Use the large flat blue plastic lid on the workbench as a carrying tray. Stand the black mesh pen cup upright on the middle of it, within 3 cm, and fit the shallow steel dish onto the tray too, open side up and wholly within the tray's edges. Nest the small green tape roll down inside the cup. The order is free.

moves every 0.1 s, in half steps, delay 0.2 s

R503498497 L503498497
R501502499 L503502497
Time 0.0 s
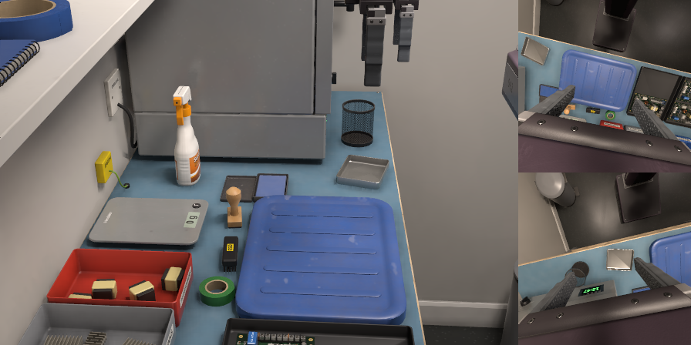C527 R576615616500600500491500400110e610506579 L545589512500600500491500400110e596506478

R501510499e500514500 L503512497e500514500
R500524497e501526499 L500526497e500528500
R502536496e501538499 L500538497e500540500
R502546496e499544501 L502546496e500542500
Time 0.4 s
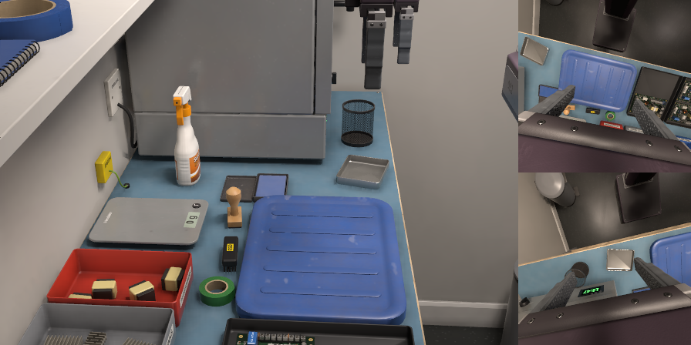C527 R576618616500600500491500400110e609509579 L545592512500600500491500400110e596509478

R503552497e496548504 L503552497e499544501
R501548499e497544503 L503548497e499544501
R501542499e500542500 L503542497e500542500
R502538496e501542499 L503540497e501542499
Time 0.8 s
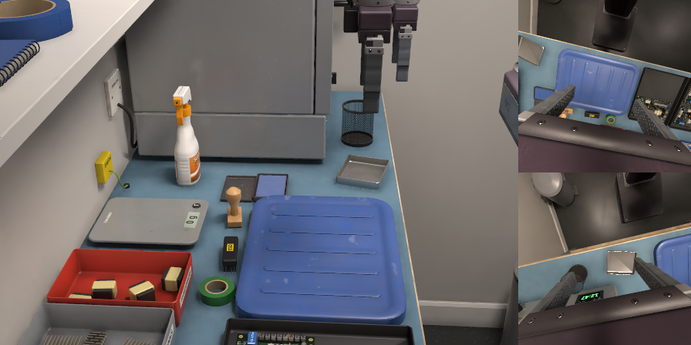C527 R576628616500600500491500400110e609519580 L545602512500600500491500400110e596518478

R502538496e501542499 L502540496e500542500
R503540497e500542500 L502540496e500542500
R501540499e500542500 L501540499e500542500
R501540499e500542500 L501540499e500542500
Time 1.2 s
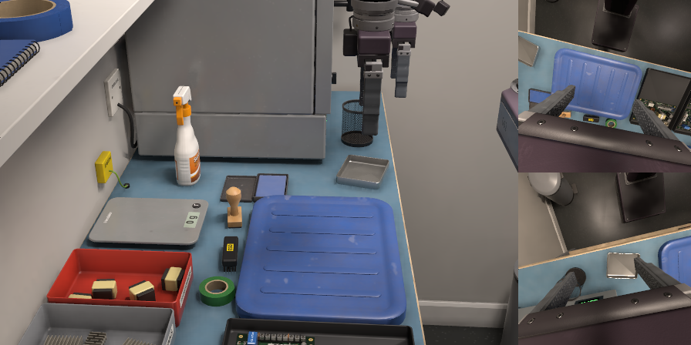C527 R576637616500600500491500400110e609528580 L545611512500600500491500400110e596527478

R501538499e501542499 L501538499e500542500
R503540497e501542499 L502540496e500542500
R502540496e501542499 L502542496e500542500
R502538496e501542499 L503540497e500542500
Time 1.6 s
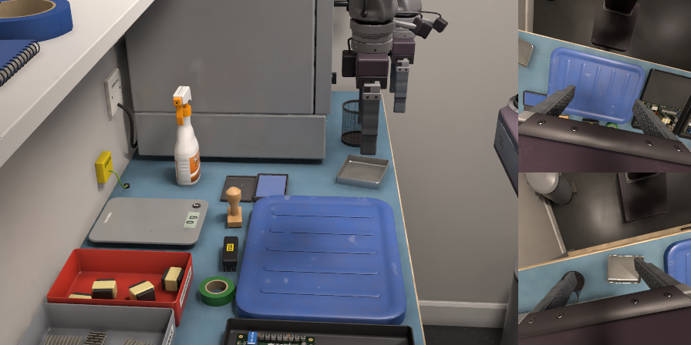C527 R576646616500600500491500400110e609537580 L545620512500600500491500400110e596536478

R501534499e503540497 L503534497e501542499
R501524499e504536496 L501524499e503538497
R503512497e504520496 L503512497e501522499
hold
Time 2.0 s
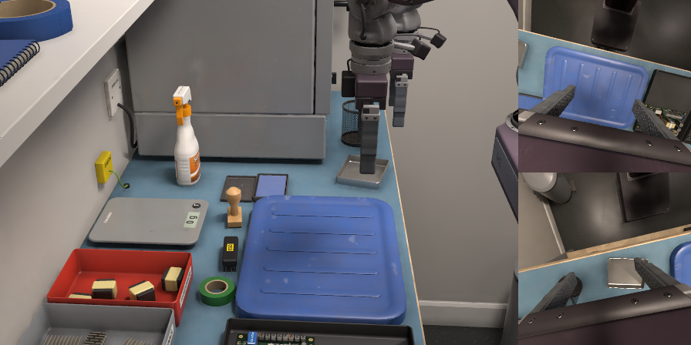C527 R576653616500600500491500400110e609543579 L545627512500600500491500400110e596542478

hold
hold
hold
R496504496500490500500 L494500490
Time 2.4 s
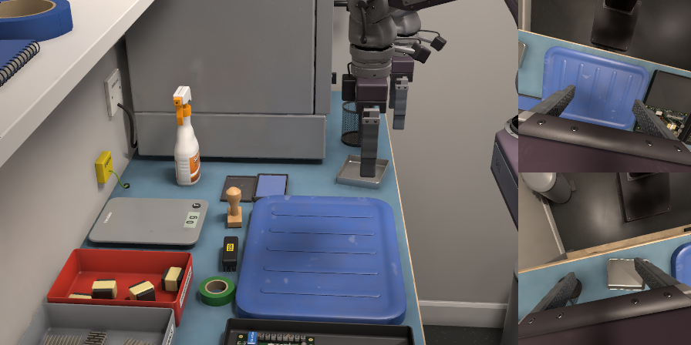C527 R577654616500600500491500400110e610546579 L545628512500600500491500400110e596545478

R491508492500480500500 L483500478
R487514488500472500500 L468502458
R482516486500466500500 L455502441
R481518485501462501500 L442502426
R481518485501460501500 L434502417
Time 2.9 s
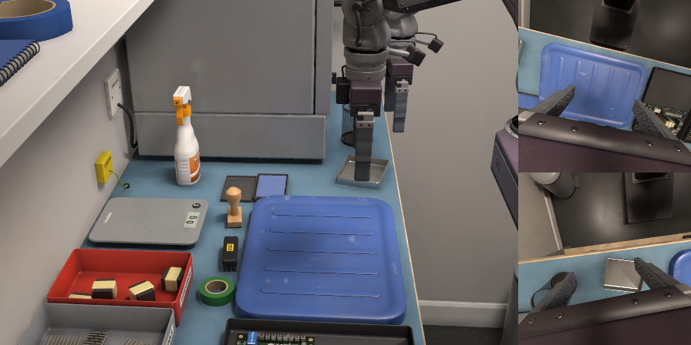C527 R574656615500600500507500400110e607547579 L540628507500600500491500400110e593546475

R484520485500462500500 L431504414
R481518488500462500500 L431502414
R481518488500462500500 L430502412
R482518486500462503500 L433502412
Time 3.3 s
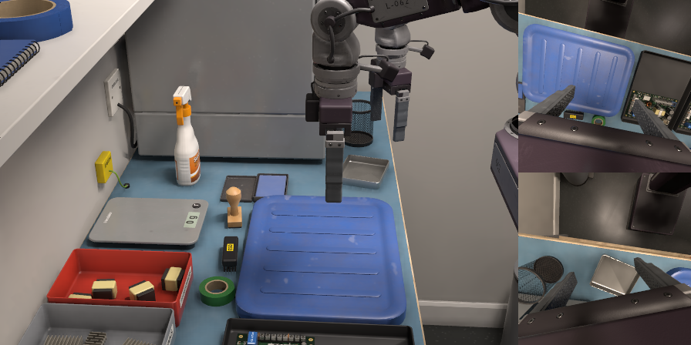C527 R570661612501600500535500406110e603549580 L526629490501600501491501400110e584550469

R484518485500462503500 L440502420
R484518485500462500500 L447502432
R482518486500460500500 L462502451
R482518486500462500500 L478502469
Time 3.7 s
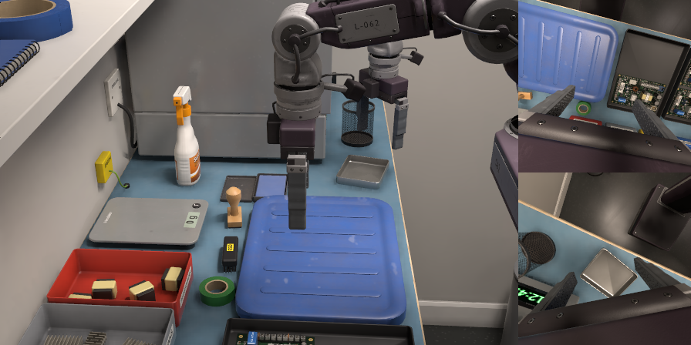C527 R566665609500600500560500420110e600552580 L512629473501600501491501400110e574559463

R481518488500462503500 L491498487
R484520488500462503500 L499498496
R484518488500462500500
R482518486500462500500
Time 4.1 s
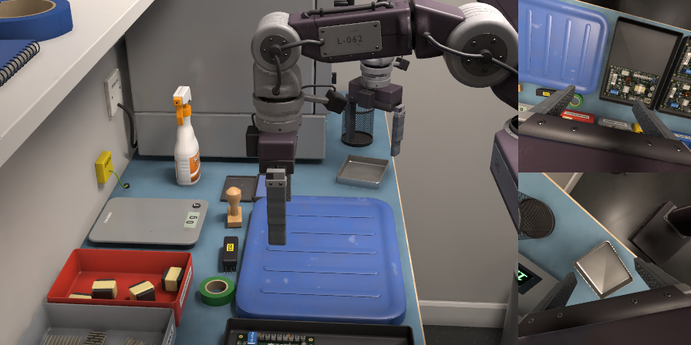C527 R562669607500600500578500437110e597554580 L507630467501600500491500400110e571562462

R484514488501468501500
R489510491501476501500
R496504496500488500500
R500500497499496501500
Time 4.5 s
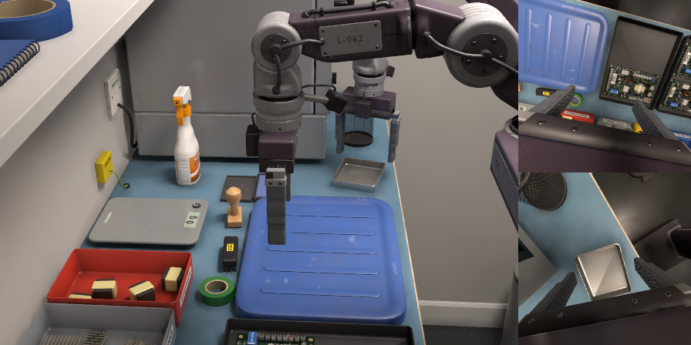C527 R558673604500600500593500462110e592557580 L507630468500600500491500400110e571562462

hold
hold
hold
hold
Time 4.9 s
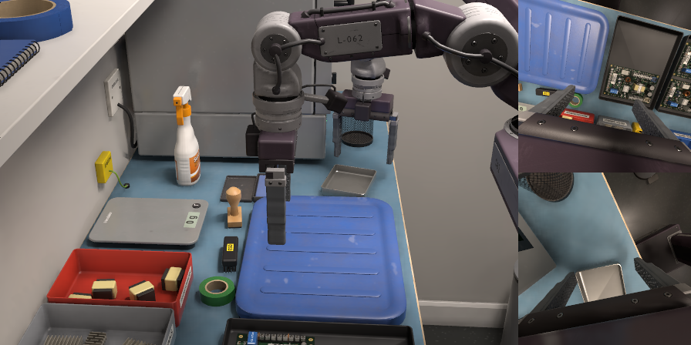C527 R557673604500600499594500466110e592557580 L507630468500600500491500400110e571562462

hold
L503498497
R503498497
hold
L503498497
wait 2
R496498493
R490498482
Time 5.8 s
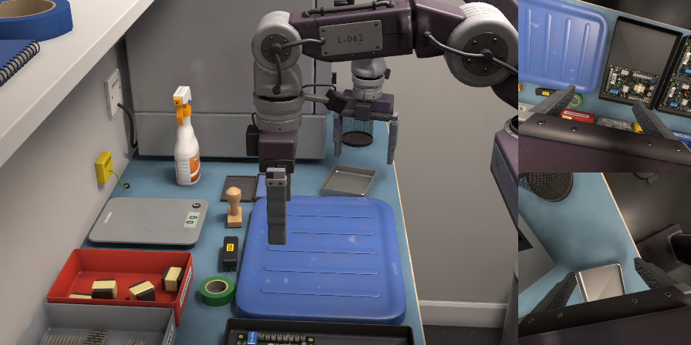C527 R557673604500600499594500466110e592557580 L507629467500600500491500400110e571562462

R478500466
R467504454501502499500
R465508451
R467516454
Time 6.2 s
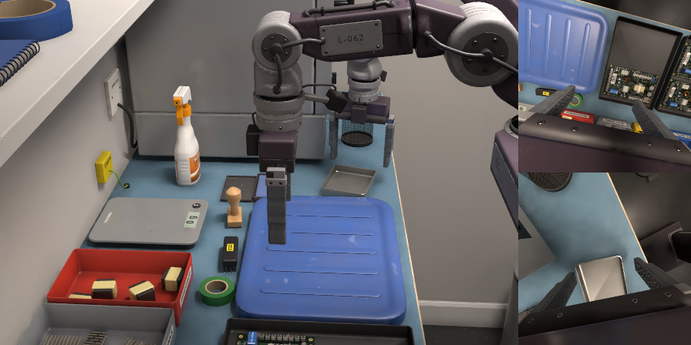C527 R553674598500600500594500465110e589558577 L507629467500600500491500400110e571562462

R481528469
R494538487
R500534497
R503524500
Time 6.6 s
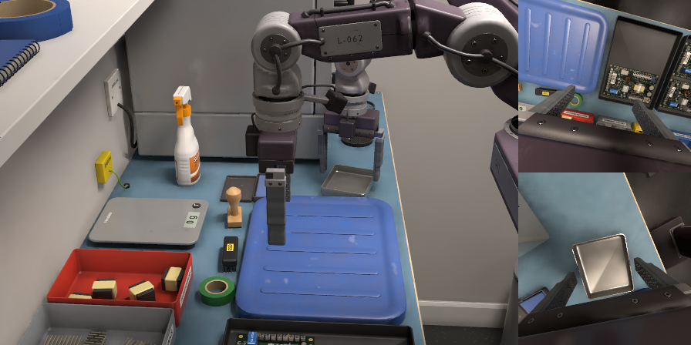C527 R548680591501600500593499465110e584562574 L507629467500600500491500400110e571562462

R503510500
R501502499
hold
R501498499500500500476
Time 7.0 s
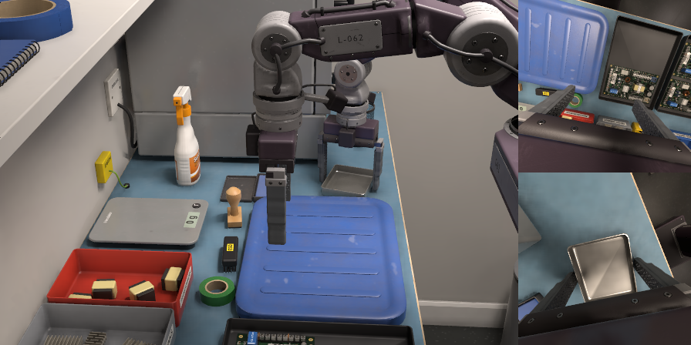C527 R548683592500600500594500465110e583564575 L507629467500600500491500400110e571562462

hold
hold
hold
hold
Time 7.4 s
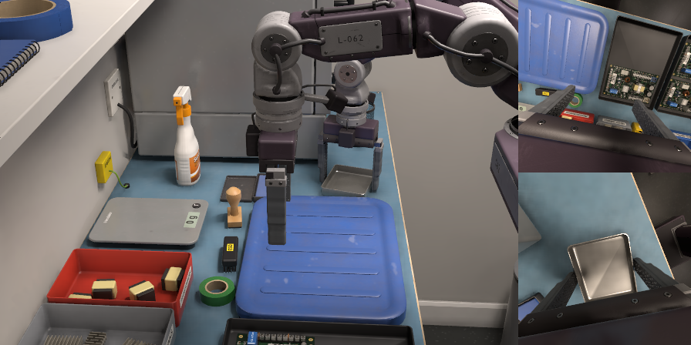C527 R548683591501600500594500465099e583564575 L507629467500600500491500400110e571562462

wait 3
R501486499
R500472497
R498450489
R493438474500498500500
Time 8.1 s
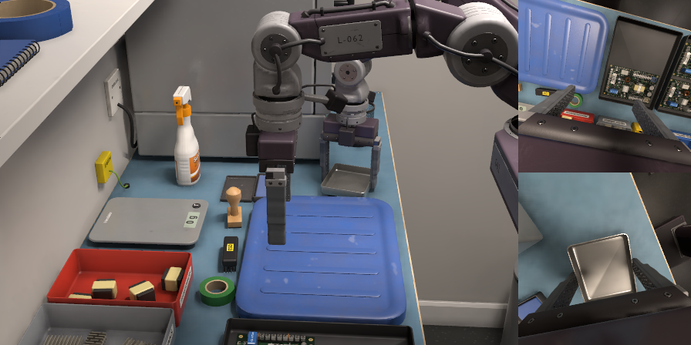C527 R548681591500600500594500465099e584562574 L507629467500600500491500400110e571562462

R481448445500490500500
R468472416500484500500
R459490400500480500500
R456496397499480501500
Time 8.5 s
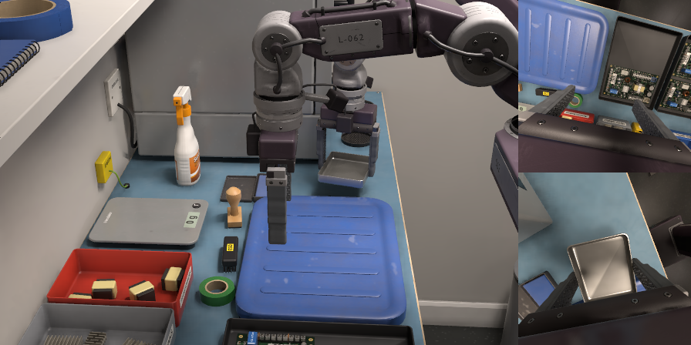C527 R544671581500600501596500470099e586557566 L508629467500600500491500400110e571562462

R458498396499482501500
R461498399497482500500
R464502409497482500500
R471506422499486501500
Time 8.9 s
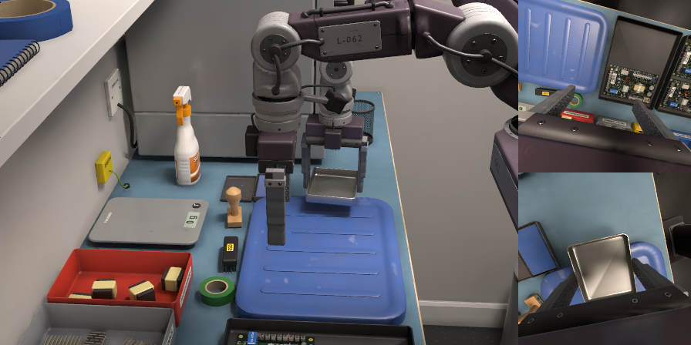C527 R534671560501600501599500484099e581559555 L507629467500600500491500400110e571562462

R482514449499492501500
R492518475499496501500
R498512494
R500504500
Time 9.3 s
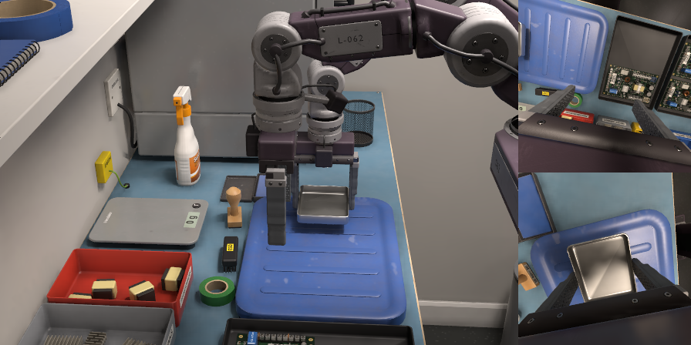C527 R530673548501600501600500491099e578563549 L507629467500600500491500400110e571562462

hold
hold
R503506500
R503514500499500501500
R503518500
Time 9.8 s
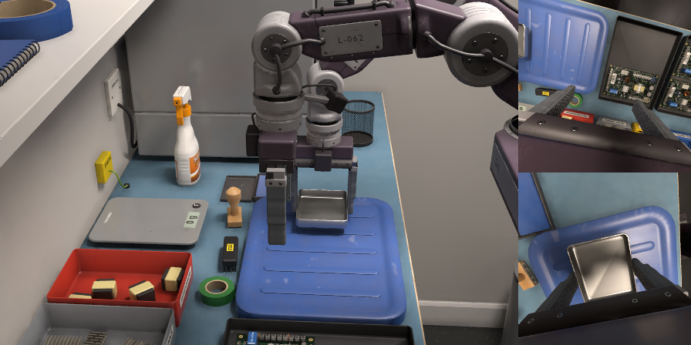C527 R530674548500600500600500491099e577564549 L507629467500600500491500400110e571562462

R503516500499500501511
R503510500
hold
hold
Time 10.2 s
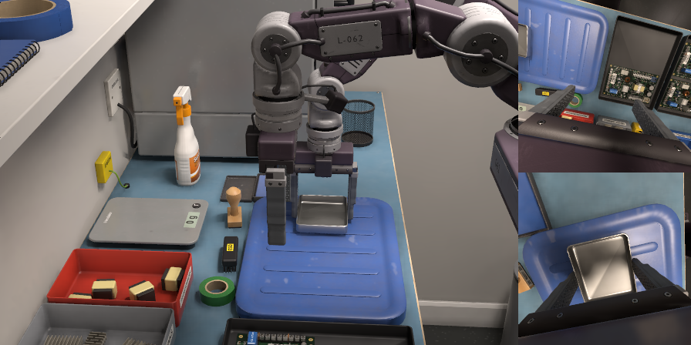C527 R530678548500600499600500491110e576565549 L507629467500600500491500400110e571562462

hold
hold
R503488500
R504474502501500499500
R509454508
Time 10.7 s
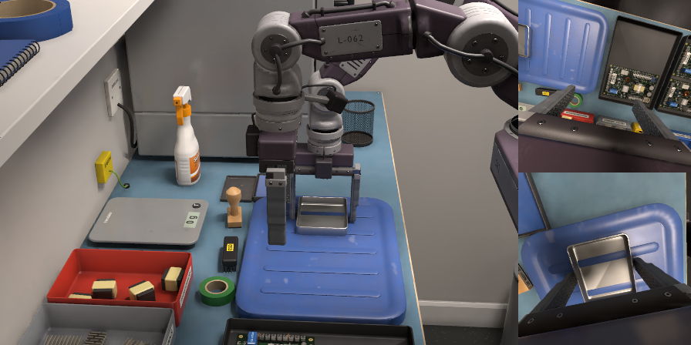C527 R530678548500600499600500491110e576565549 L507629467500600500491500400110e571562462

R517442519501504499500
R540448545500512500500
R560462567500518500500
R569470578500522500500
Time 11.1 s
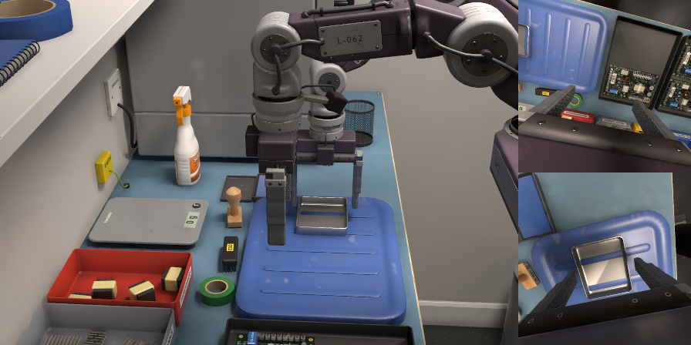C527 R532668551500600500599500489110e583557551 L507629467500600500491500400110e571562462

R570472579501522499500
R570474579501522499500
R569474581501524499500
R563474586500524497500
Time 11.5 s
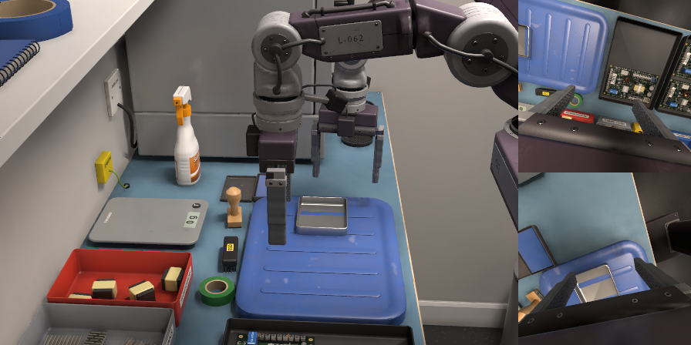C527 R546662567499600500597501474110e593549559 L507629467500600500491500400110e571562462

R557478591500526497500
R548482596501526499500
R539484601501524499500
R529486605503524497500
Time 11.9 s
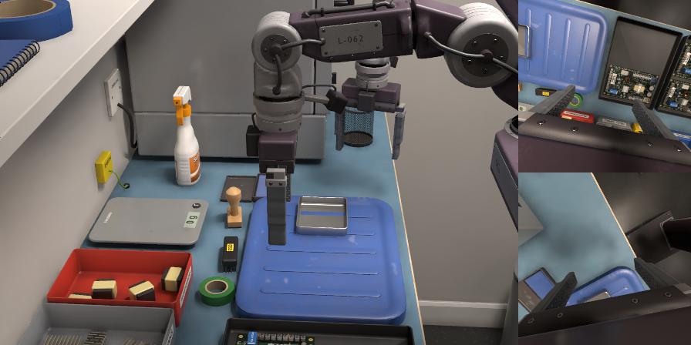C527 R558657585499600499590500457110e602545567 L507629467500600500491500400110e571562462

R522490606503524497500
R512494607501524499500
R505496608501522499500
R501498609503522500500
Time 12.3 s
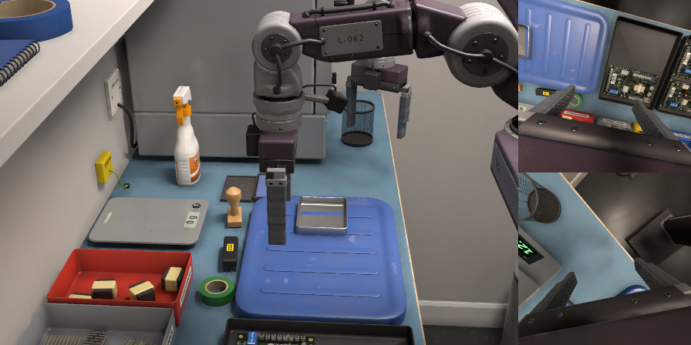C527 R564655607500600499581500442110e603548577 L507629467500600500491500400110e571562462

R495500609503520500500
R489502608503520500500
R487504605503520500500
R487504597503520500500
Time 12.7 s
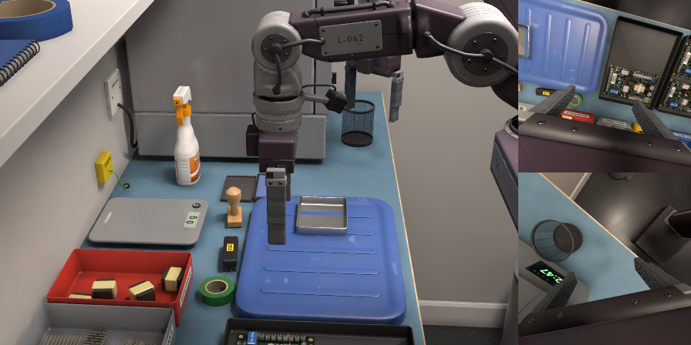C527 R563655629500600499572499430110e600558590 L507629467500600500491500400110e571562462

R488504583503518500500
R491502559503512500500
R495500534503506500500
R498498515
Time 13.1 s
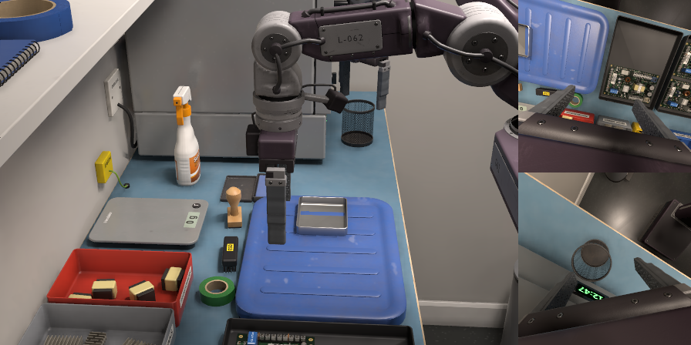C527 R560655648501600499562499421110e597572601 L507629468500600500491500400110e571562462

hold
hold
hold
hold
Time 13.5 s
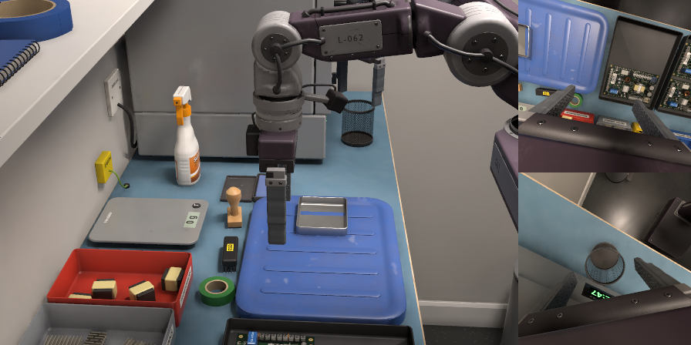C527 R560656652501600500560499420110e597574602 L507629467500600500491500400110e571562462

R501506499501502501500
R503514497
R502528496
R500540497
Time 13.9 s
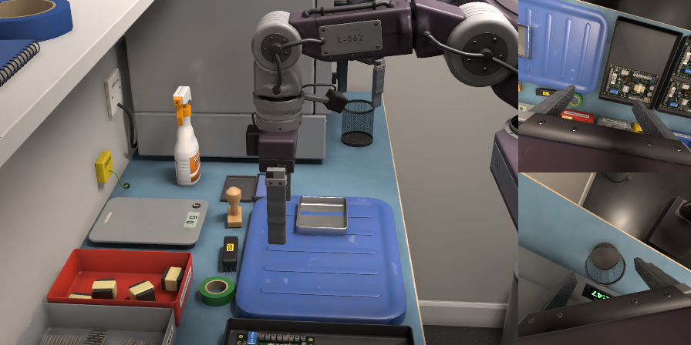C527 R560657652500600500560500420110e597574602 L507629467500600500491500400110e571562462

R500548497501500501500
R501546499
R503534497
R503518497
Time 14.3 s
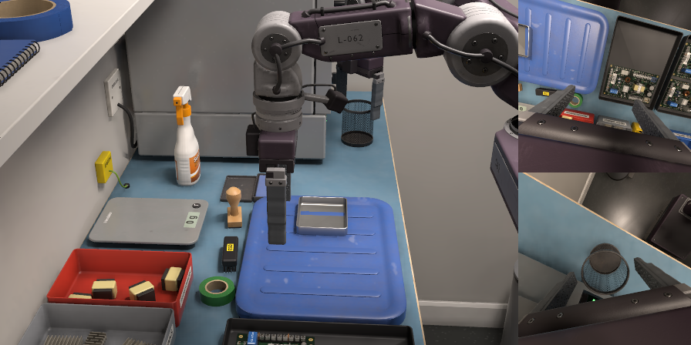C527 R559667652500600500560501420110e596577603 L507629467500600500491500400110e571562462

R503508497
hold
hold
R501496499500500500460
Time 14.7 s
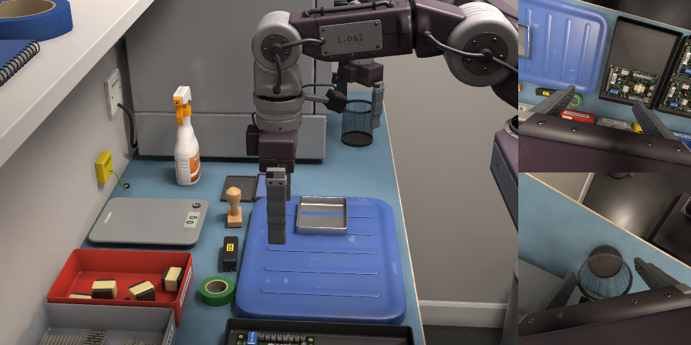C527 R560670652500600501560501420110e596578603 L507629467500600500491500400110e571562462

R501496499500500500460
R500498497500500500468
hold
hold
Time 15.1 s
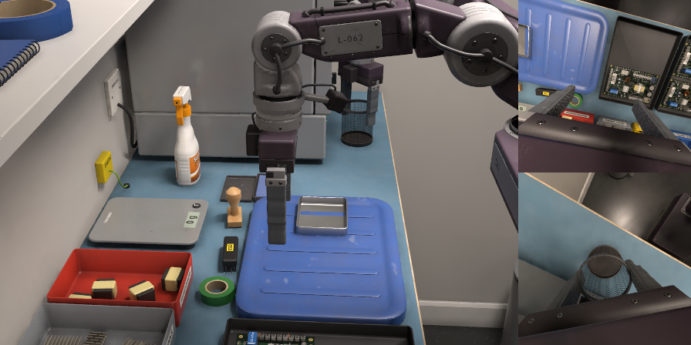C527 R560670652500600501560501420078e596579603 L507629467500600500491500400110e571562462

R503498497
hold
hold
hold
hold
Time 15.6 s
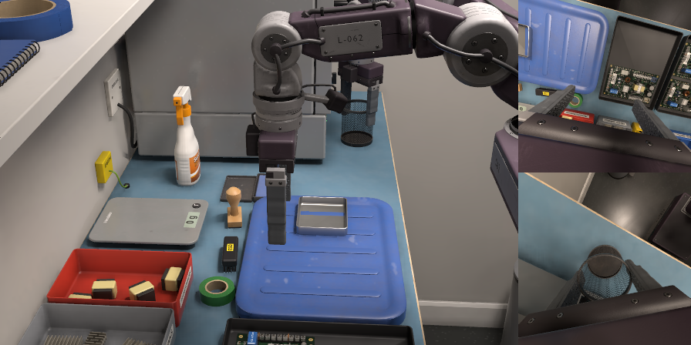C527 R559670652500600501560501420078e596579603 L507629467500600500491500400110e571562462

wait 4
R502486496
R503472495
R502448493
R501430483
R500438449
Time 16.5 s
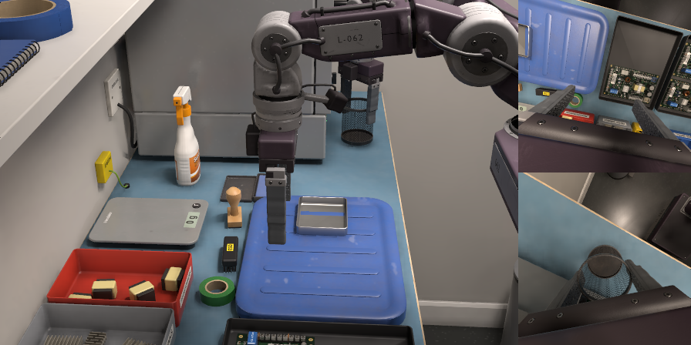C527 R560667651500600500560501420078e596575602 L507629468500600500491500400110e571562462

R501460414500498500500
R499478394499496499500
R497488388499496499500
R492496389497496500500
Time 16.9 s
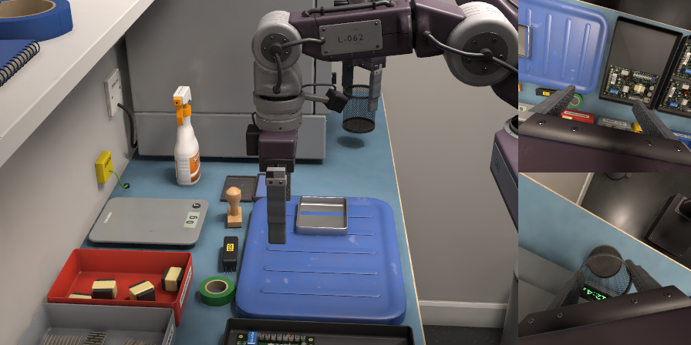C527 R559656639499600502560502420078e598561592 L507629467500600500491500400110e571562462

R488498390497496500500
R482496390497496500500
R478496391497496500500
R475496391497496500500
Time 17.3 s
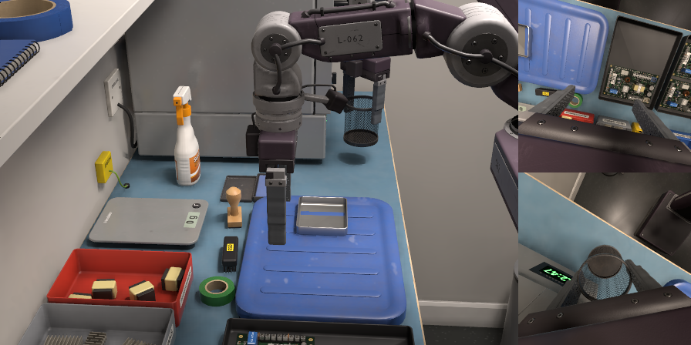C527 R557655617500600501562501422078e599552579 L507629467500600500491500400110e571562462

R472496391500496500500
R471498392
R469498393499498501500
R469498393497496500500
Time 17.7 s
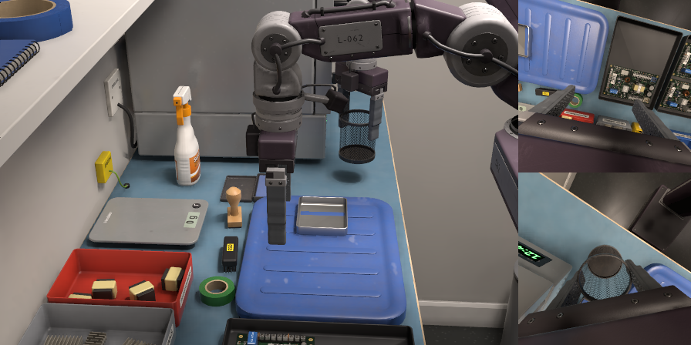C527 R551655594500600502565502424078e597548568 L507629467500600500491500400110e571562462

R467496393497496500500
R465496395
R467496393499496501500
R467498393
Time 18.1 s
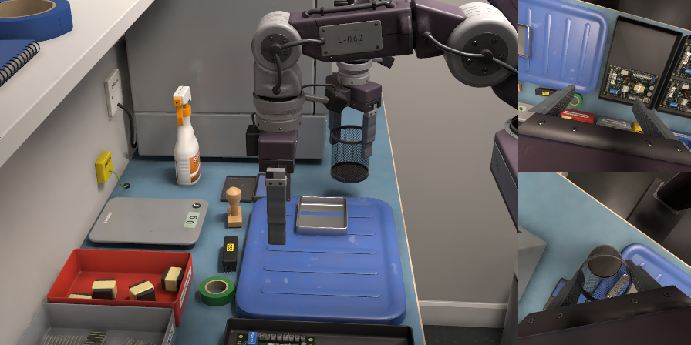C527 R544655572500600502566501425078e594548558 L507629467500600500491500400110e571562462

R467498393497496500500
R465498395
R465498395497496503500
R465498395
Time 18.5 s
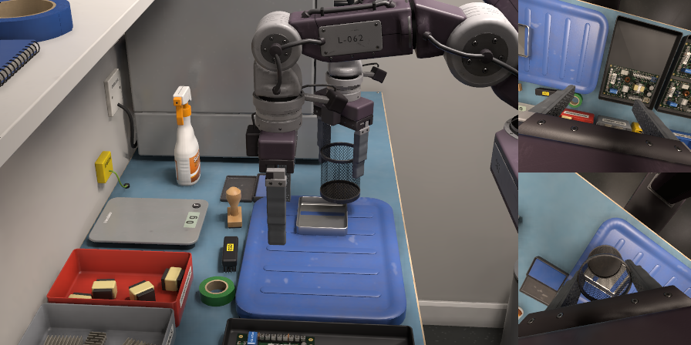C527 R537654550500600501568501427078e589551549 L507629467500600500491500400110e571562462

R468498398499496501500
R470504406
R476512422499498501500
R486520451
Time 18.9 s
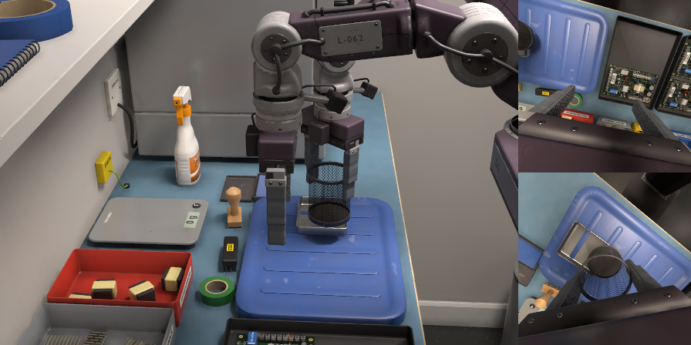C527 R530654529500600501570501428078e585557539 L507629467500600500491500400110e571562462

R496522480
R499514496
hold
R501498501
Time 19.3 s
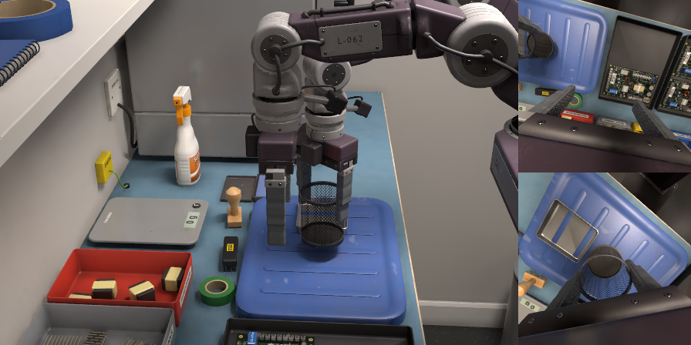C527 R528658520500600501570501429078e582560535 L507629467500600500491500400110e571562462

hold
hold
hold
hold
R501498504
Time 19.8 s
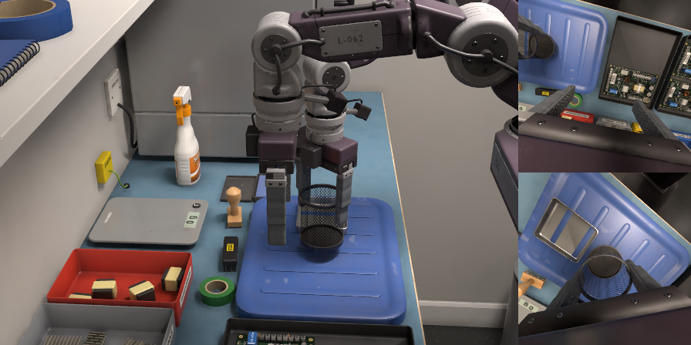C527 R527659520499600501570501429078e582560535 L507629467500600500491500400110e571562462

hold
hold
hold
R501504501499498499500
R503512500
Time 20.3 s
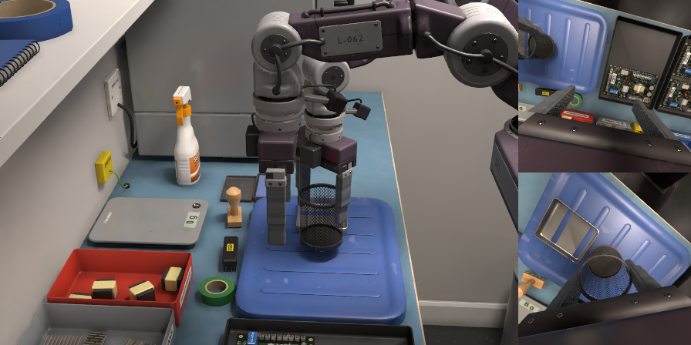C527 R527659521499600501570501429078e582560535 L507629467500600500491500400110e571562462

R503520500
R503526500
R501522501
R503516500499500501524
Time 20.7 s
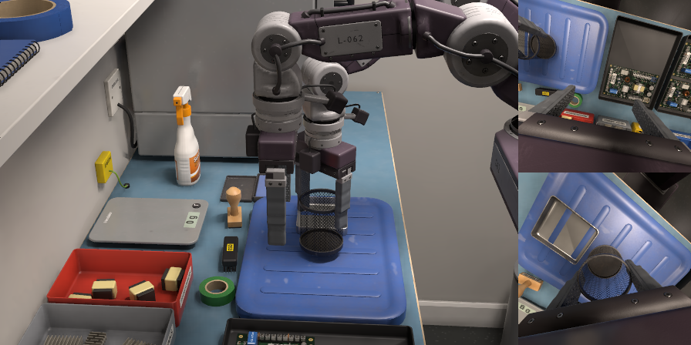C527 R527663521500600500571500429078e580562535 L507629467500600500491500400110e571562462

R504508502
hold
hold
hold
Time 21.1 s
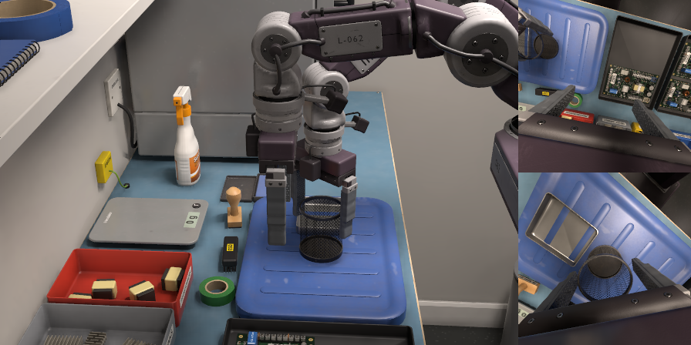C527 R527665521500600500571500429102e580563535 L507629467500600500491500400110e571562462

hold
R503486500 L498506507500500503495
R503470500 L491518514501502504478
R501444501 L482538524502504509500
R499426511 L470554535503506513477
R494436548501500499500 L459568544502508517500
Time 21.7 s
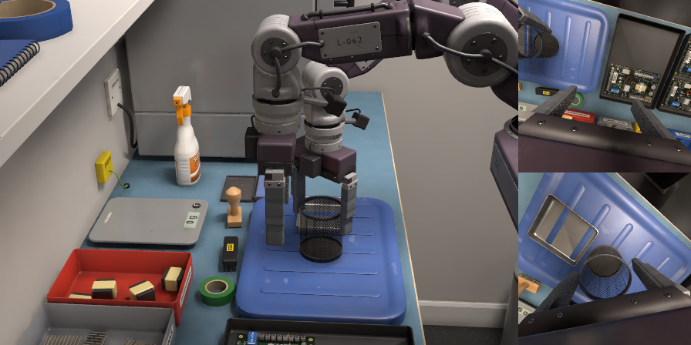C527 R527661521500600500571500429102e582560536 L506632469498600501490500400088e570563463

R491458586501500499503 L453578550503508519478
R488476610 L449582554503508521500
R486484617500500500503 L450582555503510521478
R486486617 L452582554503510521500
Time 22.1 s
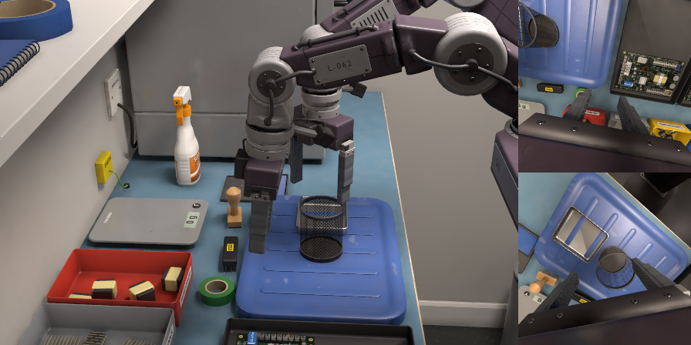C527 R526650533500600500571500429105e584557544 L497648478487599503485501401044e567569467

R486488614 L450580552504508520486
R488488613 L455572548504508520500
R486488611503500500503 L461562540505508517494
R488488604 L474544528503506513500
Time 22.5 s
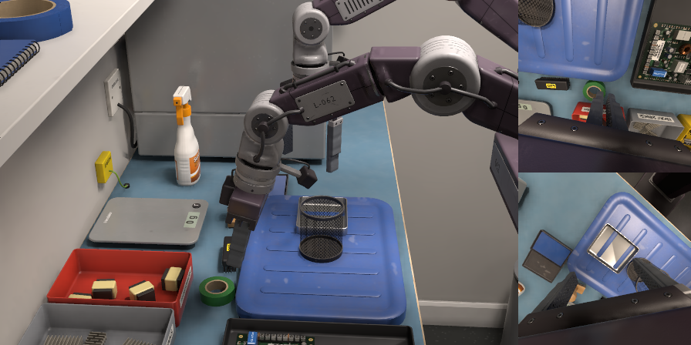C527 R522647557500600499571499429107e582558555 L486665489475597506479500402006e562580472

R489490590 L485526519502502509500
R493492565 L494510508
R496494541 L499502501501500504500
R499496517
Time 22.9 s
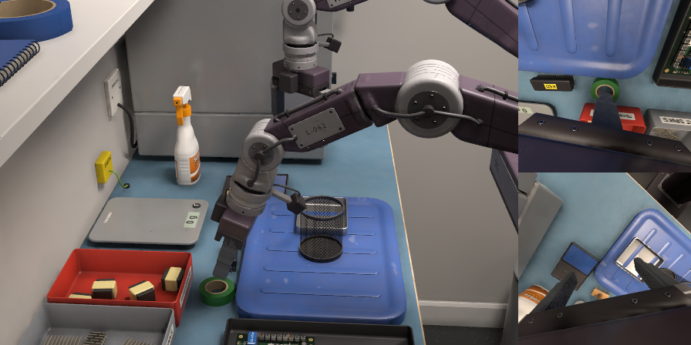C527 R519645578500600499571499430110e580563564 L481674494468594508476500403000e560585474

hold
R501498499
hold
hold
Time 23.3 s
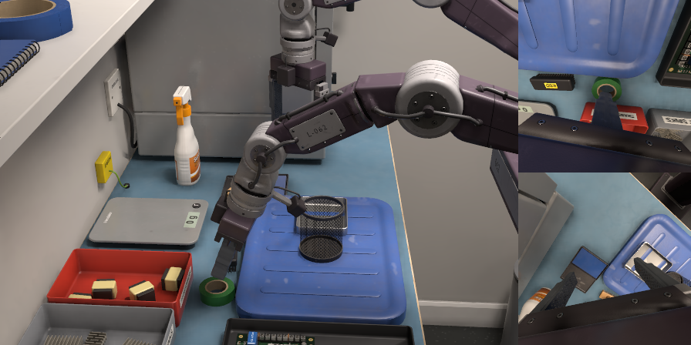C527 R519645581500600500571500430110e579564565 L481674495467594509476500403000e561585474

hold
R503498497
R503498495
hold
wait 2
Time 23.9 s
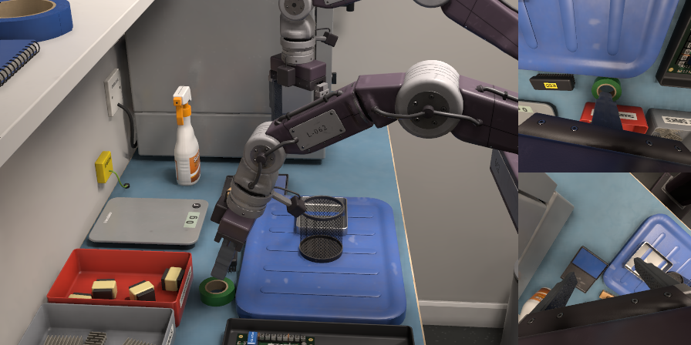C527 R519645581500600500571500429110e579563565 L481674494467594509476500403000e561585474

L500508497
L499518496499502499500
L496528496
L497532497
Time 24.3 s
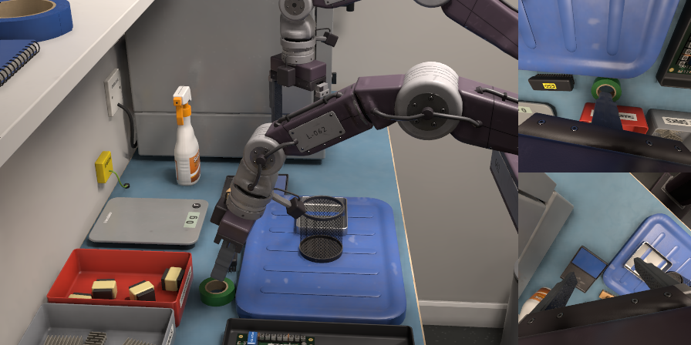C527 R519645581500600500571500429110e579563565 L480676494467594508475500403000e560587474

L497528500
L497518500
L500508500
L501502499501500501511
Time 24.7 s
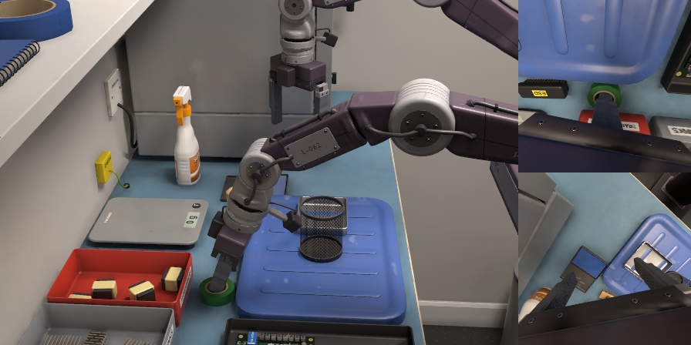C527 R519645581500600500571500429110e579563565 L479681494468594508475500403000e559592474

hold
L501498499
hold
hold
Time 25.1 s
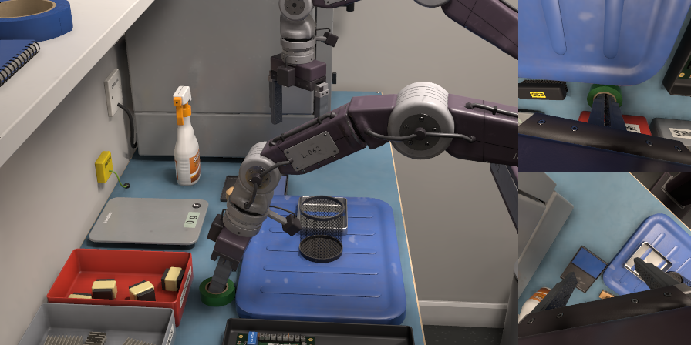C527 R519645581500600500571500429110e579563565 L479682494467594509475500403006e558593474

hold
L501486499
L503470500
L506442500
L512422505
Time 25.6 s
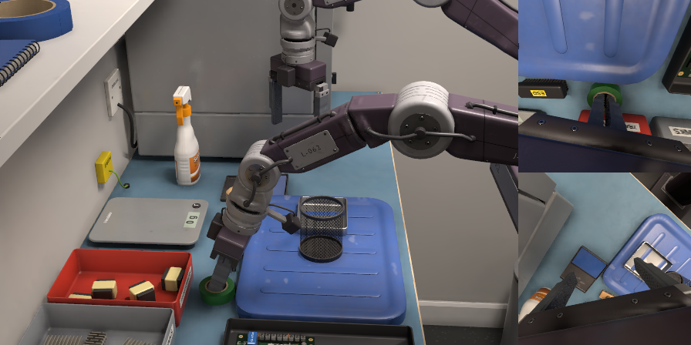C527 R519645581500600500571500429110e579563565 L479680494467594509475500403006e559591474

L536414516499500496500
L562420531496502490500
L581430543497504487500
L591440548497504487500
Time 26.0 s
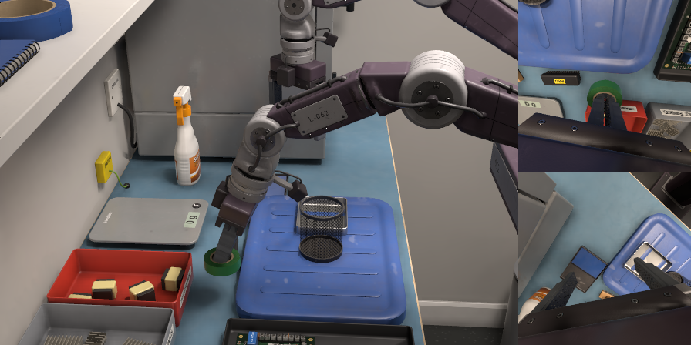C527 R519645581500600500571500429110e579563565 L485664498470595508474500403006e564577475

L596448551497504487500
L597452552495504486500
L600458553497504484500
L600464553497504484500
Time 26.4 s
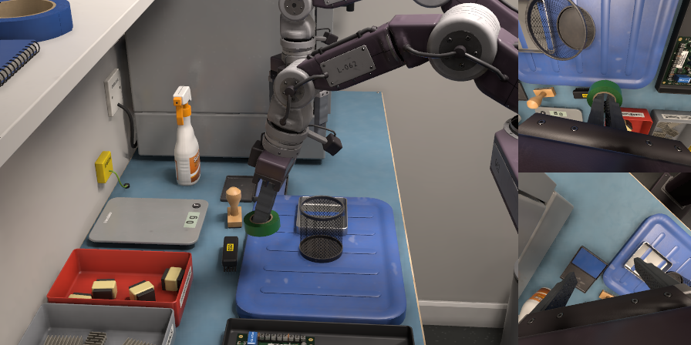C527 R519645581500600500571500429110e579563565 L504652509478597506472499404006e574564480

L594472548497504487500
L583482542497504487500
L558498529
L530512513
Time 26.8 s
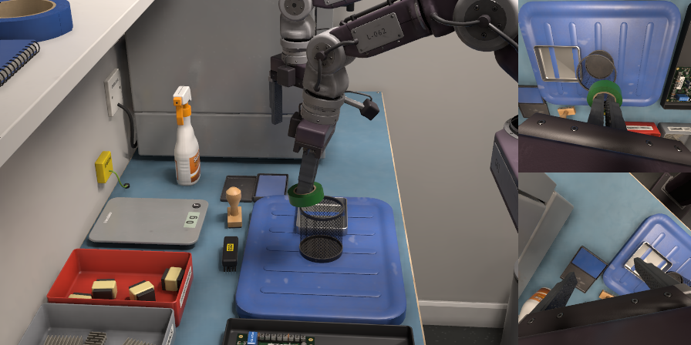C527 R519645581500600500571500429110e579564565 L523646519486599504469500405006e583557484

L511512503500500497500
hold
hold
hold
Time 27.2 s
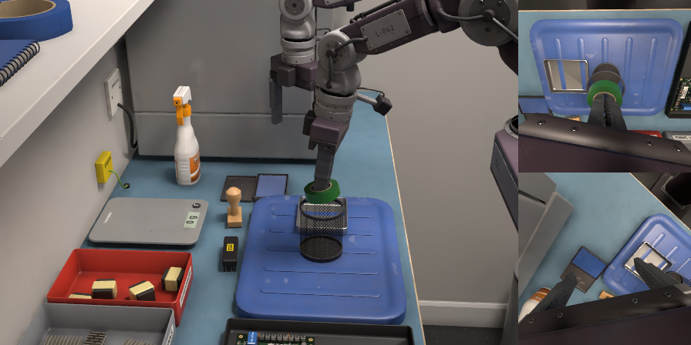C527 R519645581500600500571500429110e579564565 L526648521489599504469500405006e584557486

hold
hold
hold
L503508497
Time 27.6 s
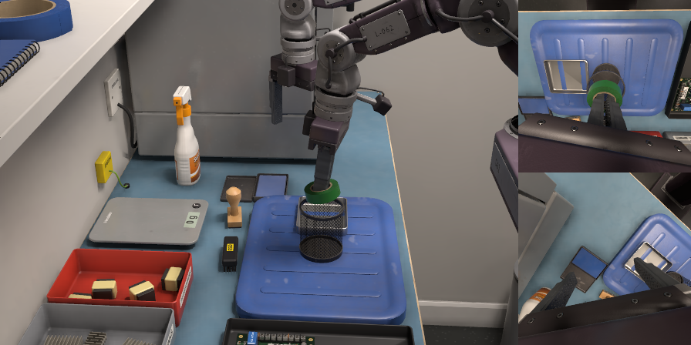C527 R519645581500600500571500429110e579563565 L526648521489599504469500405006e584557486

L504518496
L504530496
L502538496
L502548496
L501554499
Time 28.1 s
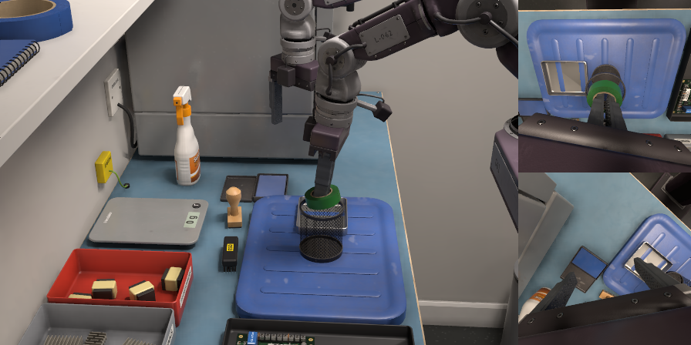C527 R519645581500600500571500429110e579564565 L527653521489599504469500405006e582558486

L501558499
L503560497
L503554497
L501544499
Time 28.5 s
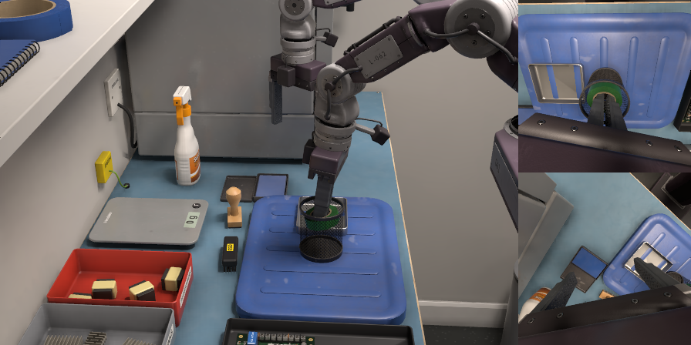C527 R519645581500600500571500429110e579563565 L527665521489599503469500405006e579564489

L501532499
L503520497
L503510497
hold
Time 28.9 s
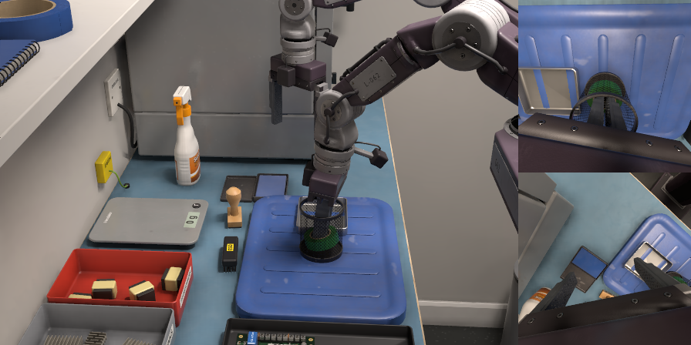C527 R519645581500600500571500429110e579563565 L527674521489599504469500405006e577568490

hold
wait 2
L501498499500500500495
hold
hold
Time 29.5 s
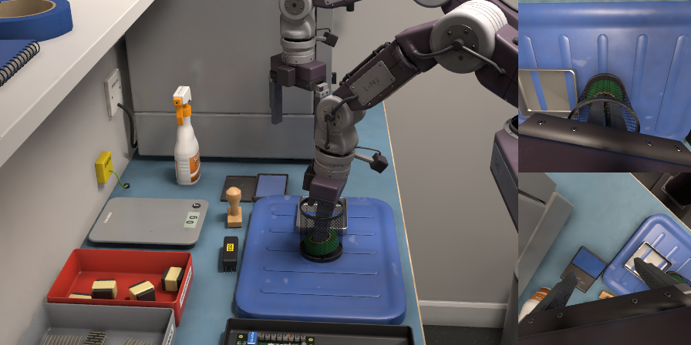C527 R519645581500600500571500429110e579563565 L527675521489599504469500405006e576568490

hold
L503496497
L503486497
L501472499
L501452499
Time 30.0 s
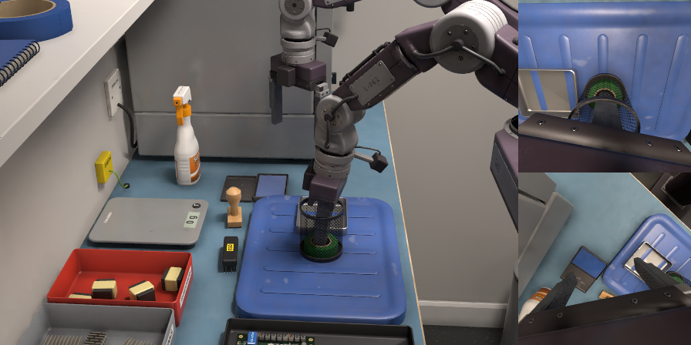C527 R519645581500600500571500429110e579563565 L527675521489599504469500405000e577567490

L501434499
L501412499
L503398495500500500523
L514400477499500499500
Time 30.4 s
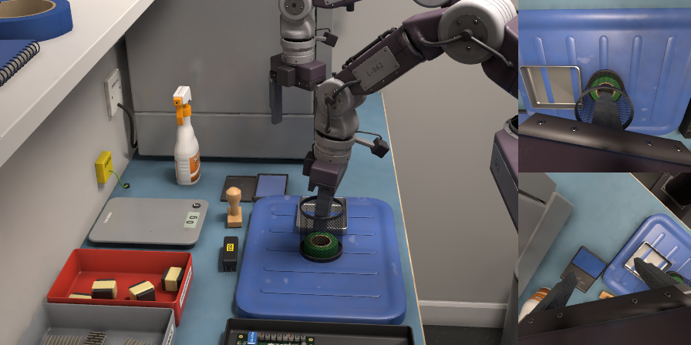C527 R519645581500600500571500429110e579563565 L527663521489599504469500405000e581561488

L528412456498500494540
L541430432496500490540
L549444416497500487540
L550456415497500487537
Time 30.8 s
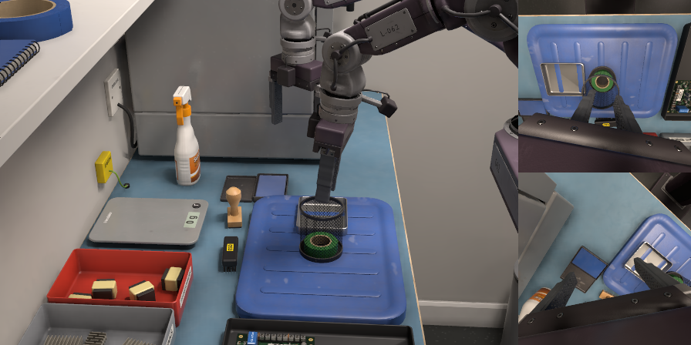C527 R519645581500600500571500429110e579564565 L530644515490599503469500405055e588551480

L546464425495500488530
L534474445
L523484466498500494500
L512492484
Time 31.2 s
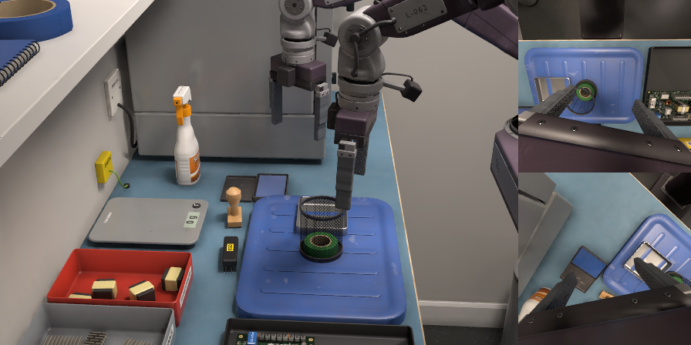C527 R519645581500600500571500429110e579564565 L538636501497600502469501405110e594545473

hold
hold
hold
hold
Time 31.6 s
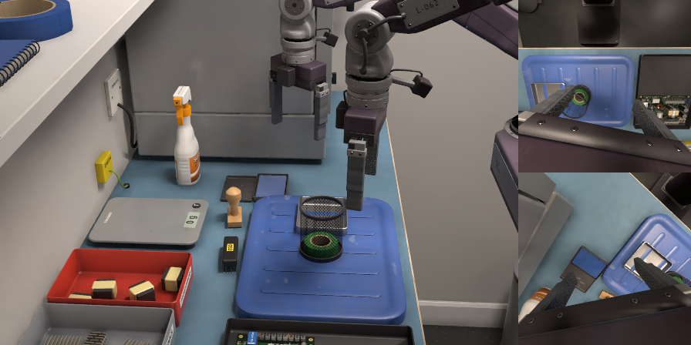C527 R519645581500600500571500429110e579564565 L541634496500600501469501405110e596543471

hold
hold
hold
hold
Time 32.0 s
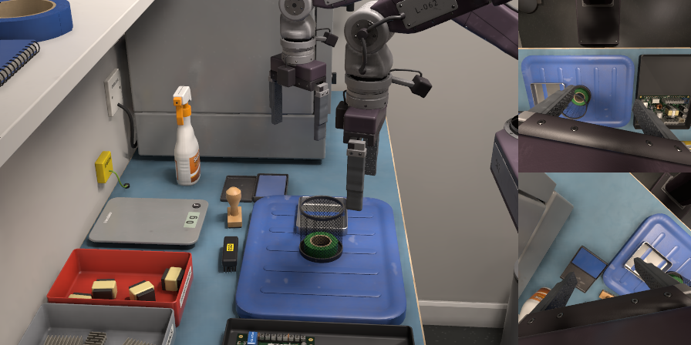C527 R519645581500600500571500429110e579564565 L541634496500600501469500405110e596543471

hold
hold
hold
hold
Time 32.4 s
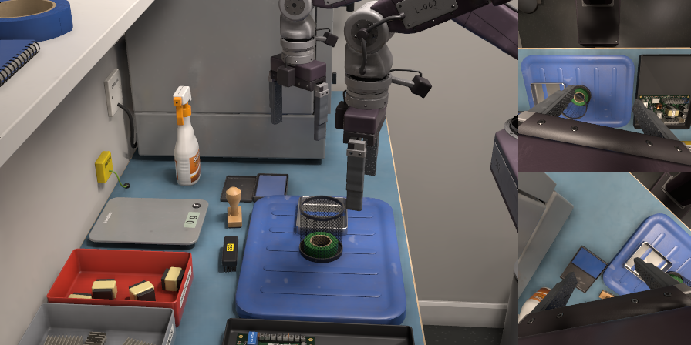C527 R519645581500600500571500429110e579564565 L541634496500600501469500405110e596543471

done
